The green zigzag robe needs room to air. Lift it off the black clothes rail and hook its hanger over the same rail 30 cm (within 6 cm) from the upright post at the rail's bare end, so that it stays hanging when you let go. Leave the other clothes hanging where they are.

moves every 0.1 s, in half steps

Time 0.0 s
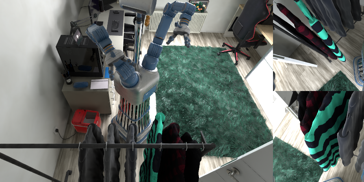C554 R491662403555561443416538460115t500428616i515570617m485570617e438670496 L578662470475567430428536560115t500572616i515429617m485429617e579662576

hold
R501500498499500502500
R503500492498496506500
R507502483494490513500
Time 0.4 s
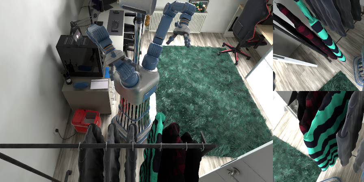C554 R491662402554562443416534458115t500428616i515570617m485570617e438669496 L578662470475567430428536560115t500572616i515429617m485429617e579662576

R511504472489486524500e509478472
R518506462485480533500e517468463
R525510452483472541500e520464451
R531512442481464547500e526460438
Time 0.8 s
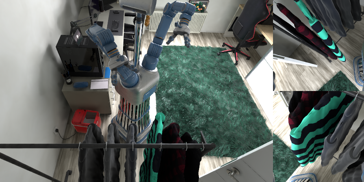C554 R496664393547569444420506440115t500428616i515570617m485570617e441663487 L578662470475567430428536560115t500572616i515429617m485429617e579662576

R538516434480458556500e533458428
R544520429478452562500e540458421
R552524424476446566500e548460419
R560528422477440568500e556462415
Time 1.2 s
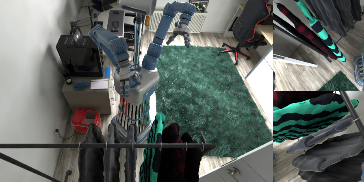C554 R506669377532579447457462418115t500428616i515570617m485570617e450654470 L578662470475567430428536560115t500572616i515429617m485429617e579662576

R567534424478436569500e563468412
R571538425480432571500
R573542428482430572500
R577546433486430569500
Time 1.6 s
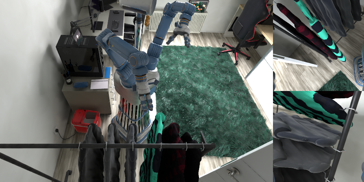C554 R522678361515584448528446421115t500428616i515570617m485570617e465648451 L578662470475567430428536560115t500572616i515429617m485429617e579662576

R580548440488432566500
R577548448490434563500
R572548456492438559500
R566546462494444553500
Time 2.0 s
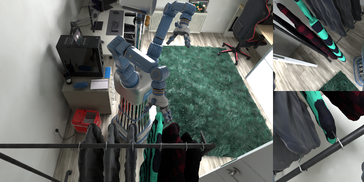C554 R539689350501584446581468451115t500428616i515570617m485570617e483649436 L578662470475567430428536560115t500572616i515429617m485429617e579662576

R559542469496450546500
R550538478496458538500
R541530484497466529500
R528522490498476521500
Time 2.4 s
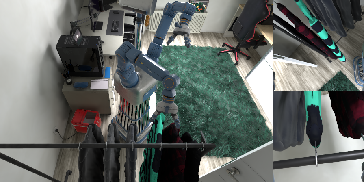C554 R550696345495582443597492479115t500428616i515570617m485570617e495652428 L578662470475567430428536560115t500572616i515429617m485429617e579662576

R516514494498486513500
hold
hold
hold
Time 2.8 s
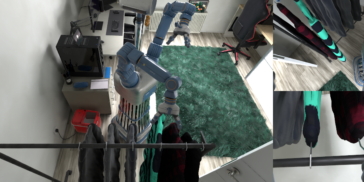C554 R551697344494582443598496483115t500428616i515570617m485570617e497652427 L578662470475567430428536560115t500572616i515429617m485429617e579662576

hold
R498506496t500501500i500498500m500498500 L500490500
R497516491t500507500i500493500m500493500 L500480500
R494524484503500499500t500512500i500488500m500488500 L498468499
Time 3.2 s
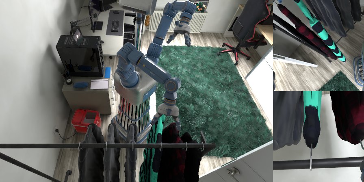C554 R551700343494582443598496483112t500432616i515566618m485566618e497653426 L578659470475567430428536560115t500572616i515429617m485429617e579661575

R490530482504500501500t500511500i500489500m500489500 L498454499
R487536480506500499500t500510499i500490499m500490499 L500440500
R484542477508500498500t500510499i500490499m500490499 L500430500
R484546477509500497500t500511500i500489500m500489500 L497422501
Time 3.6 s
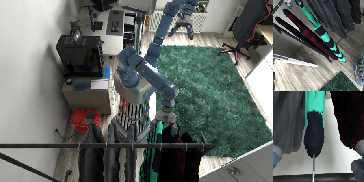C554 R548708338494585447598496483087t500444616i515554617m485554617e498655423 L578646470475567430428536560115t500572616i515429617m485429617e578657569

R485546478509500497500t500512500i500488500m500488500 L498418499
R489546481510500499500t500512500i500488500m500488500 L500418500
R492546483508500498500t500502500i500498500m500498500 L500418500
R495542485507500497500t500510499i500492499m500492499 L500422500
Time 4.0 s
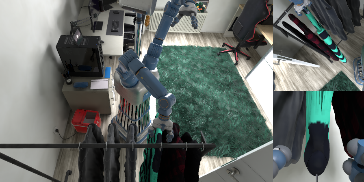C554 R546719334496588453598496482068t500454616i515544617m485544617e499658418 L578627470475567430428536560115t500572616i515429617m485429617e576651557

R496538488t500503500i500496500m500496500 L498428499
R498532489t500507499i500495499m500495499 L498436499
R497530491t500515497i500487498m500487498 L500446500
R497524493t500503500i500498500m500498500 L500462500
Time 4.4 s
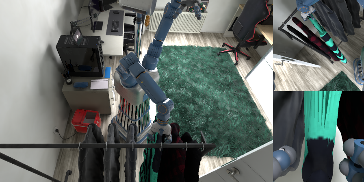C554 R545726331496589454598496482050t500464615i515537616m485537616e501660415 L578615470475567430428536560115t500572616i515429617m485429617e573646542

R499518497t500498501i500501501m500501501 L500476500
R500510500 L499488502
L501496503
Rt500498500
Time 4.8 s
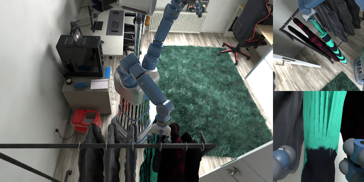C554 R545728331496589454598495482057t500460616i515539618m485539618e501661415 L578612470475567430428536560115t500572616i515429617m485429617e573645537

hold
Rt500504500i500497500m500497500
Rt500505500i500495500m500495500
Rt500505500
Rt500506500i500494500m500494500
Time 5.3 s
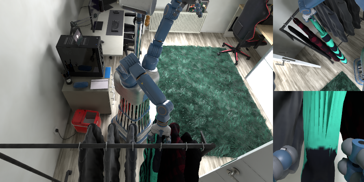C554 R545728331496589454598496482051t500463616i515536618m485536618e501661415 L578612470475567430428536560115t500572616i515429617m485429617e573645537

Rt500506500i500494500m500494500
Rt500506500i500494500m500494500
Rt500506500i500494500m500494500
Rt500506500i500494500m500494500
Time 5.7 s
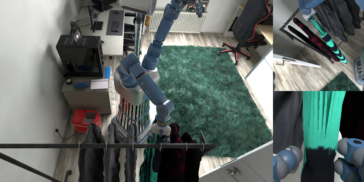C554 R545728331496589454598495482039t500469616i515530618m485531618e501661415 L578612470475567430428536560115t500572616i515429617m485429617e573645537

Rt500506500i500494500m500494500
R500500500502500501500t500506500i500494500m500500499
Rt500500499i500494499
Ri500494499
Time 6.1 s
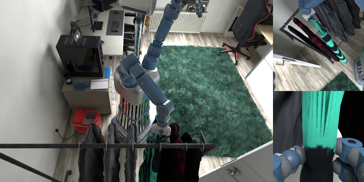C554 R545728331495589455598496482031t500474617i515524618m484530618e501661414 L578612470475567430428536560115t500572616i515429617m485429617e573645537

R500498500t500499499i500494499
Rt500507498i500497499m500495499
Rt500516493i500491495m500489496
R499498502t500523488i500486492m500483493
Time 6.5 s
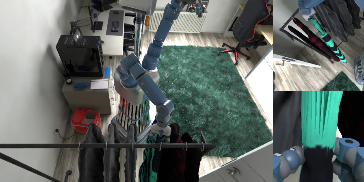C554 R545728331495589455598496482028t500474616i515522617m485528617e501661414 L578612470475567430428536560115t500572616i515429617m485429617e573645537

Rt500523486i500483490m500482492
R500492500t500521487
R499488502
R499484502t500519488
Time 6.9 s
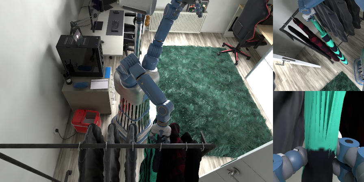C554 R545728331495589455598496482024t500477615i516521616m485527617e501661415 L578612470475567430428536560115t500572616i515429617m485429617e573645537

R501480503i499484491m500483492
R502476508
R501474513
R502474516
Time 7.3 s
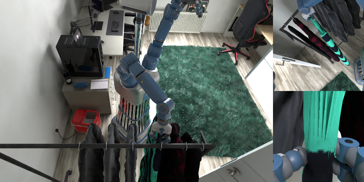C554 R546724332496589455598496482024t500477615i516521616m485527617e500660416 L578612470475567430428536560115t500572616i515429617m485429617e573645537

R502472518
R503474521
R503476524
R505482529
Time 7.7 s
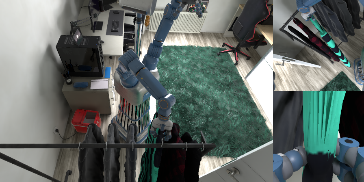C554 R546719336496589455598496482024t500477615i516521616m485527617e499657419 L578612470475567430428536560115t500572616i515429617m485429617e573645537

R505488532
R505490529
R505492525
R505496522
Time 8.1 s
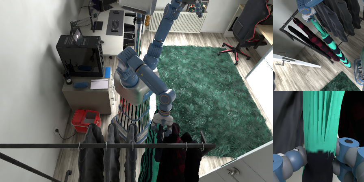C554 R548718342496589455598496482024t500477615i516521616m485527617e497655422 L578612470475567430428536560115t500572616i515429617m485429617e573645537

R503496521
R502496516
hold
hold
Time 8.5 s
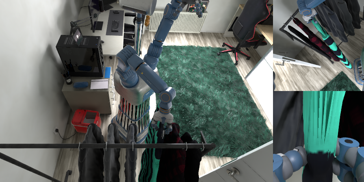C554 R548718345496589455598496482024t500477615i516521616m485527617e497654423 L578612470475567430428536560115t500572616i515429617m485429617e573645537

Ri499485492m499482491
hold
R499494509497498501500
R496494517497496501500
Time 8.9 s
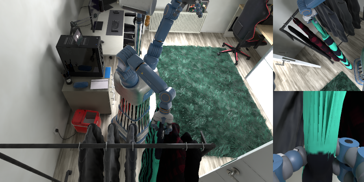C554 R548718345496589455598496483024t500477615i516521616m485527617e496654423 L578612470475567430428536560115t500572616i515429617m485429617e573645537

R496494524498496499500
R495494530498494499500
R495496537497494501500
R495496544499492502500
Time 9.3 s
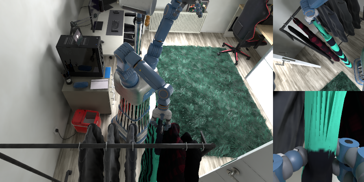C554 R547718351498589454599495487024t500477615i515521616m484526617e492652427 L578612470475567430428536560115t500572616i515429617m485429617e573645537

R496494553499492502500
R496492557497494501500
R498490565497494501500
R499488571497496501500
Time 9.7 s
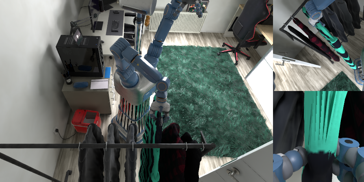C554 R546718363500588452600496492024t500477615i515521616m484526617e486649434 L578612470475567430428536560115t500572616i515429617m485429617e573645537

R506484575494500501500
R511482579494502501500
R515480579496504499500
R516478578497506501500
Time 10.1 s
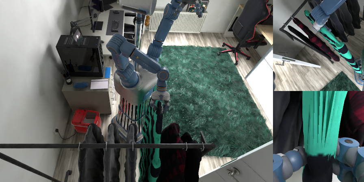C554 R548715380500587450600496492024t500477615i516521616m485527617e481647440 L578612470475567430428536560115t500572616i515429617m485429617e573645537

R518476574496506502500t500519489i498486493m499481490
R519478573497508501500
R520480571497508501500
R522480569497508501500
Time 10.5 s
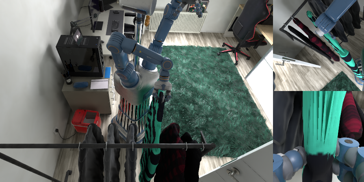C554 R552711396497586449599496486024t500477615i516521616m485526617e481647442 L578612470475567430428536560115t500572616i515429617m485429617e573645537

R523482570499508502500
R523484570500508500500
R523486568500508500500
R523490568499508502500
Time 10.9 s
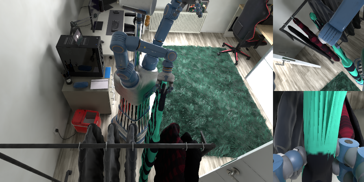C554 R557708411493586449598496480024t500477615i515521616m485526617e485646442 L578612470475567430428536560115t500572616i515429617m485429617e573645537

R523494570499508502500
R523496570498506499500
R524498569498506499500
R525500571499506502500
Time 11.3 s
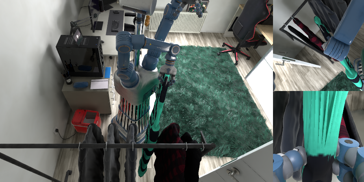C554 R563708426491586449597496475024t500477615i515521616m485526617e492646443 L578612470475567430428536560115t500572616i515429617m485429617e573645537

R528498571499506502500
R529498572498508499500
R531498573498508499500
R533496574499508502500
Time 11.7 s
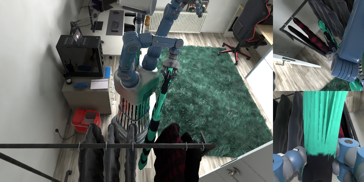C554 R569708442488586450595495470024t500477615i515521616m485526617e504646444 L578612470475567430428536560115t500572616i515429617m485429617e573645537

R537496575499510502500
R541498572499512502500
R544498572500516500500m499481488
R542496571498520499500
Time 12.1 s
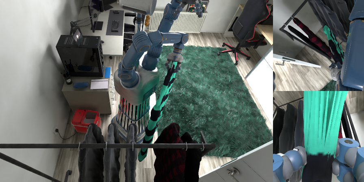C554 R578708458483586452592496461024t500477615i515521616m485526617e519649449 L578612470475567430428536560115t500572616i515429617m485429617e573645537

R536496562497522501500
R529498550497524501500
R520498535500526500500
R509496523500526500500
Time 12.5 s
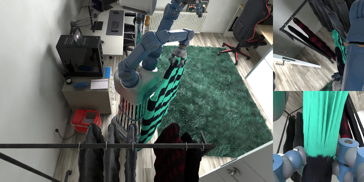C554 R585708469474586456583496444024t500477615i515521616m485526617e531653456 L578612470475567430428536560115t500572616i515429617m485429617e573645537

R498496511497524501500
R492496502497524501500
R486496493499526502500
R478498483499526502500
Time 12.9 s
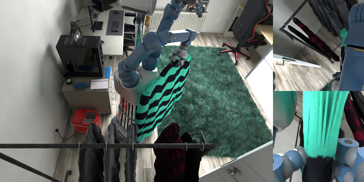C554 R583708470466586461571496429024t500477615i515521616m485526617e533654457 L578612470475567430428536560115t500572616i515429617m485429617e573645537

R467496471499526502500
R457496460499528502500
R451496451499528502500
R449496450497524501500i499487494
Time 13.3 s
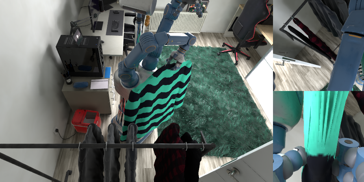C554 R575708461459586469555496416023t500477615i515521616m484525616e525651451 L578612470475567430428536560115t500572616i515429617m485429617e573645537

R453496452497520501500
R455496459499516502500
R459496464499512502500
R464496467499510502500
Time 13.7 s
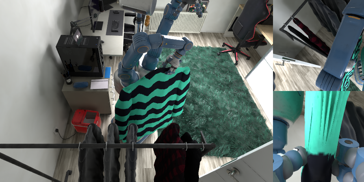C554 R565708452456586474543495410024t500477615i515521616m484525616e515648446 L578612470475567430428536560115t500572616i515429617m485429617e573645537

R470496473499508502500
R474496478499508502500
R479494484499506502500
R483496489
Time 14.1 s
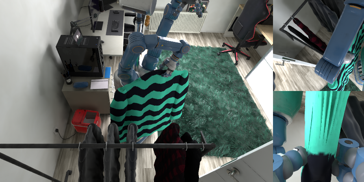C554 R559708446454586477538495408024t500477615i515521617m484525616e509647445 L578612470475567430428536560115t500572616i515429617m485429617e573645537

R492496495499502502500
hold
hold
hold
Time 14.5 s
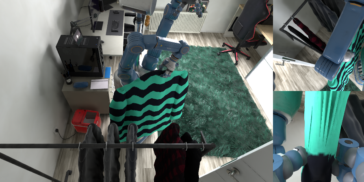C554 R558708445454586477537495407024t500477615i515521616m484525616e508647444 L578612470475567430428536560115t500572616i515429617m485429617e573645537

R493496496
R485496490501502503500
R477496485501506503500
R473496480499508502500
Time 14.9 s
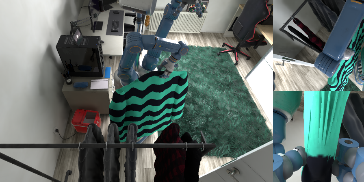C554 R555708443453586479535496406024t500477615i515521616m484525616e506647444 L578612470475567430428536560115t500572616i515429617m485429617e573645537

R466496475499508502500
R460496474499508502500
R454496472499508502500
R446496469499510502500
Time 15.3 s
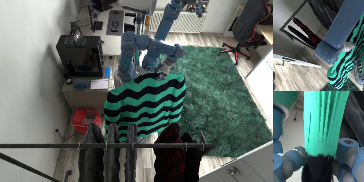C554 R547708437452586482529496404024t500477615i515521616m484525616e497646443 L578612470475567430428536560115t500572616i515429617m485429617e573645537

R438496467499510502500
R432496465499510502500
R426496463499512502500
R419496463499512502500
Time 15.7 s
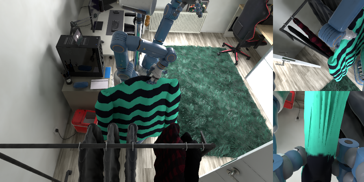C554 R532708429451586486521496402024t500477615i515521616m484525616e483646443 L578612470475567430428536560115t500572616i515429617m485429617e573645537

R409496464499510502500
R403496465498510503500
R399494467499508504500
R398494469501506503500
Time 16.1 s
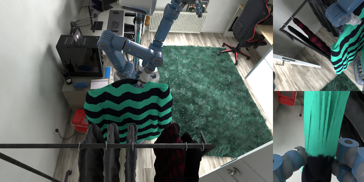C554 R511708421450586489514496401024t500477615i515521616m484525616e465649448 L578612470475567430428536560115t500572616i515429617m485429617e573645537

R399494472499504502500
R397494475499504502500
R394496479
R395496481499498504500
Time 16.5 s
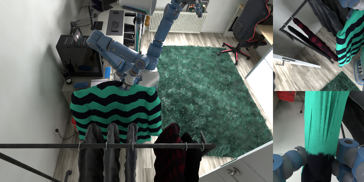C554 R488708415450586491511496401024t500477615i515521617m484525616e448655458 L578612470475567430428536560115t500572616i515429617m485429617e573645537

R396494484499496504500e451530568
R396494484499494502500e472522587
R396494484499490502500e486516591
R395492486498486503500e479526575
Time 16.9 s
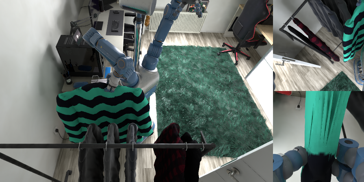C554 R464708411450586489515496401024t500477615i515521617m484525616e440661475 L578612470475567430428536560115t500572616i515429617m485429617e573645537

R395492486498482503500
R394492483498478503500i500487494m501482489
R393492480498474503500
R399492479498468503500
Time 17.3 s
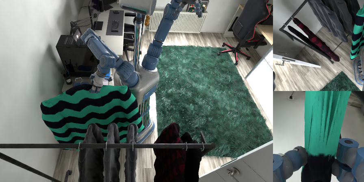C554 R440708407453586481530496405024t500477615i515521617m484525616e431672486 L578612470475567430428536560115t500572616i515429617m485429617e573645537

R412494481498464503500
R424494481498462503500e464560519
R435496479498462503500e465558510
R443498477498462503500
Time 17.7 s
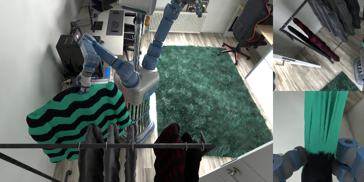C554 R423708403460586469555496417024t500477615i515521617m485525616e423685491 L578612470475567430428536560115t500572616i515429617m485429617e573645537

R453498474498462503500
R459500471499462502500
R464502464499462502500
R465506455499462502500e474540471
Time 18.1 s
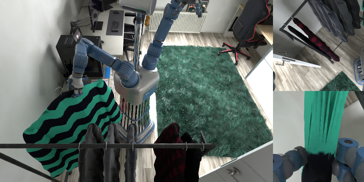C554 R413709397470586458577496436024t500477615i515521617m485525616e418694489 L578612470475567430428536560115t500572616i515429617m485429617e573645537

R465510444499462502500
R467514433499462502500
R471516424496464502500
R476518417496466502500e481528430
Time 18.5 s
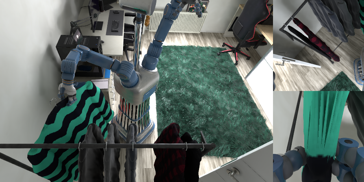C554 R405713382483586452592496460023t500477615i515521616m485525616e413700478 L578612470475567430428536560115t500572616i515429617m485429617e573645537

R480516417498468503500e484528425
R484512418499472502500
R488508423497476501500
R494504429496478502500
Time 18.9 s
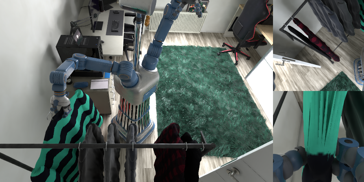C554 R401718364494586450598496481024t500477615i516521617m485526616e411705461 L578612470475567430428536560115t500572616i515429617m485429617e573645537

R496498437496480502500
R497494443497482501500
R499494451497486501500
R499494458497488501500
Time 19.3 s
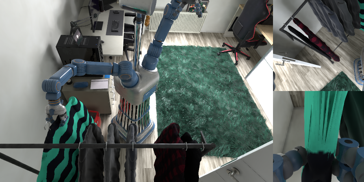C554 R400718351501586448600496495024t500477615i515521617m485525616e413705447 L578612470475567430428536560115t500572616i515429617m485429617e573645537

R499494466500490500500
R499494473500492500500
R500494481497494501500
R500494488497496501500
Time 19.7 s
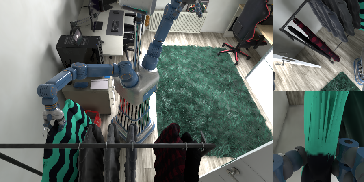C554 R400718344505586449600496502023t500477615i515521617m485525616e415705440 L578612470475567430428536560115t500572616i515429617m485429617e573645537

R499494494
hold
hold
hold
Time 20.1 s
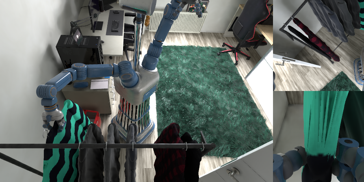C554 R400718343505586449600496503023t500477615i515521617m485525616e416704438 L578612470475567430428536560115t500572616i515429617m485429617e573645537

hold
hold
R502494504
hold
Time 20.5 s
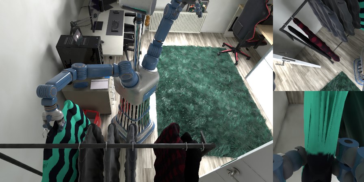C554 R400718343505586449600496503023t500477615i515521617m485525616e416704438 L578612470475567430428536560115t500572616i515429617m485429617e573645537

R501494503498500499500
hold
hold
R502498487
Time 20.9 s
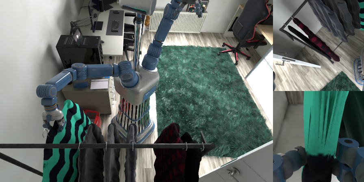C554 R400718343505586449600496503023t500477615i515521617m485525616e416704438 L578612470475567430428536560115t500572616i515429617m485429617e573645537

R501500472
R500500467
R501498469
R500500474
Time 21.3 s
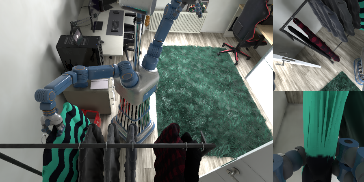C554 R400719336505586449600496503023t500477615i515521616m485525616e419704431 L578612470475567430428536560115t500572616i515429617m485429617e573645537

R502502479
R501506484
R499510487
R500512488497500501500
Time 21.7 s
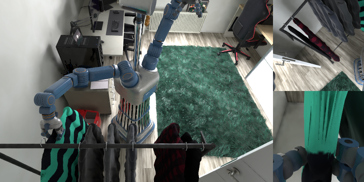C554 R400721332505586449600496503023t500477615i515521617m485525616e421705427 L578612470475567430428536560115t500572616i515429617m485429617e573645537

R500514488
R501514491
R501512496
R502510501e495516497
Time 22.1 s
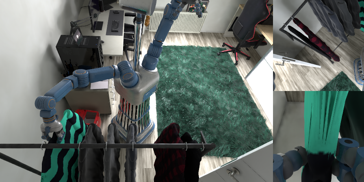C554 R400725329505586448600496503023t500477615i515521617m485525616e421707426 L578612470475567430428536560115t500572616i515429617m485429617e573645537

R501510503e494516498
R501508503e494508501
R500502500e497502501
Rt500519489m499481489e498500499
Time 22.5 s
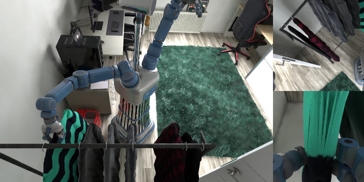C554 R400728330505586449600496503023t500477615i515521616m485525616e420709426 L578612470475567430428536560115t500572616i515429617m485429617e573645537

hold
hold
hold
hold
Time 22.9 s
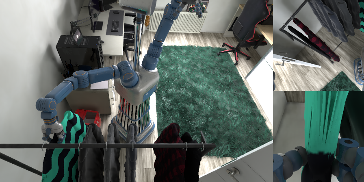C554 R400728329505586449600496503024t500477615i515521617m484525616e420709426 L578612470475567430428536560115t500572616i515429617m485429617e573645537

hold
R502498501500500500500t500510495i500493497m500490495
Rt500499500i500499500m500499500
Ri500501500m500501500
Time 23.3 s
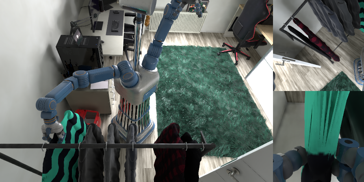C554 R400728329505586449600496503025t500476616i515521617m484526616e421709426 L578612470475567430428536560115t500572616i515429617m485429617e573645537

Rt500499500i500502500m500502500
Rt500499500i500502500m500502500
Rt500498500i500503500m500502500
Rt500490499i500511499m500509500
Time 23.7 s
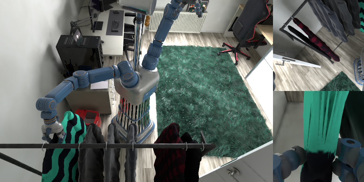C554 R400728329505586448600496503030t500473616i515524617m484529617e420709426 L578612470475567430428536560115t500572616i515429617m485429617e573645537

Rt500483499i500517500m500518500
Rt500480499i500520500m500520500
Rt500480500i500521500m500521500
Rt500484500i500517500m501516500
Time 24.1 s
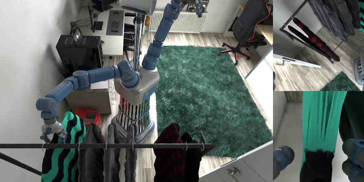C554 R400728329505586448600496503065t500456616i515541617m484546617e420709426 L578612470475567430428536560115t500572616i515429617m485429617e573645537

Rm501510500
Rm500503500
Rt500498500
Rm500499500
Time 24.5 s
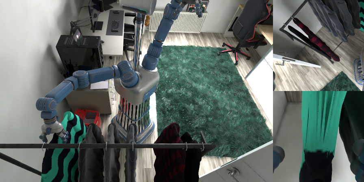C554 R400728329505586448600496503085t500446616i515552617m485554617e420709426 L578612470475567430428536560115t500572616i515429617m485429617e573645537

Rm500499500
R501494503
R501488506
R501480510
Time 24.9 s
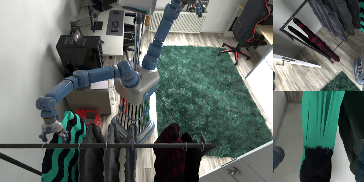C554 R400726330505586448600496503085t500446616i515552617m485554617e420709426 L578612470475567430428536560115t500572616i515429617m485429617e573645537

R501470517
R500460529
R498454539
R500450550
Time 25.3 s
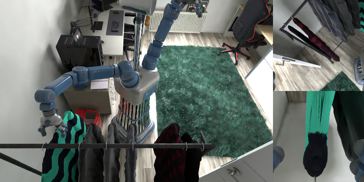C554 R400717337505585448600496503085t500446616i515552617m485554617e419704431 L578612470475567430428536560115t500572616i515429617m485429617e573645537

R500448562
R500452569
R500458569
R500464565
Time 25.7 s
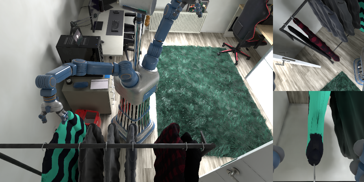C554 R400707352505585448600496503085t500446616i515552617m485554617e416700443 L578612470475567430428536560115t500572616i515429617m485429617e573645537

R500472558e490496541
R501480546
R500486533
R500492522
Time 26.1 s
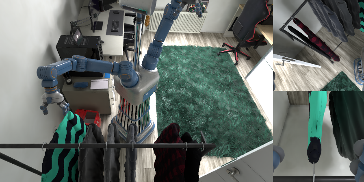C554 R400703361505585448600496503085t500446616i515552617m485554617e414699452 L578612470475567430428536560115t500572616i515429617m485429617e573645537

hold
R499500502
hold
hold
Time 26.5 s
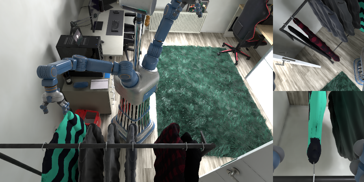C554 R400703362505586448600496503085t500446616i515552617m485554617e414699453 L578612470475567430428536560115t500572616i515429617m485429617e573645537

hold
hold
R500500500
hold
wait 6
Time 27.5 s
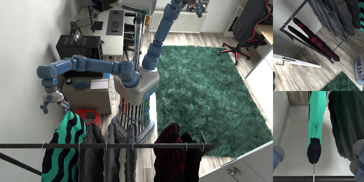C554 R400703362505586448600496503085t500446616i515552617m485554617e414699452 L578612470475567430428536560115t500572616i515429617m485429617e573645537

hold
hold
hold
hold
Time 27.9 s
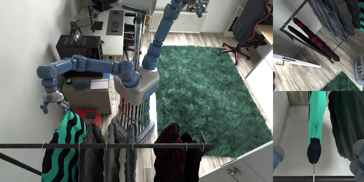C554 R400703362505586448600496503085t500446616i515552617m485554617e414699452 L578612470475567430428536560115t500572616i515429617m485429617e573645537

hold
hold
hold
hold
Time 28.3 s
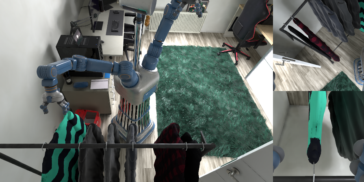C554 R400703362505586448600496503085t500446616i515552617m485554617e414699452 L578612470475567430428536560115t500572616i515429617m485429617e573645537

done
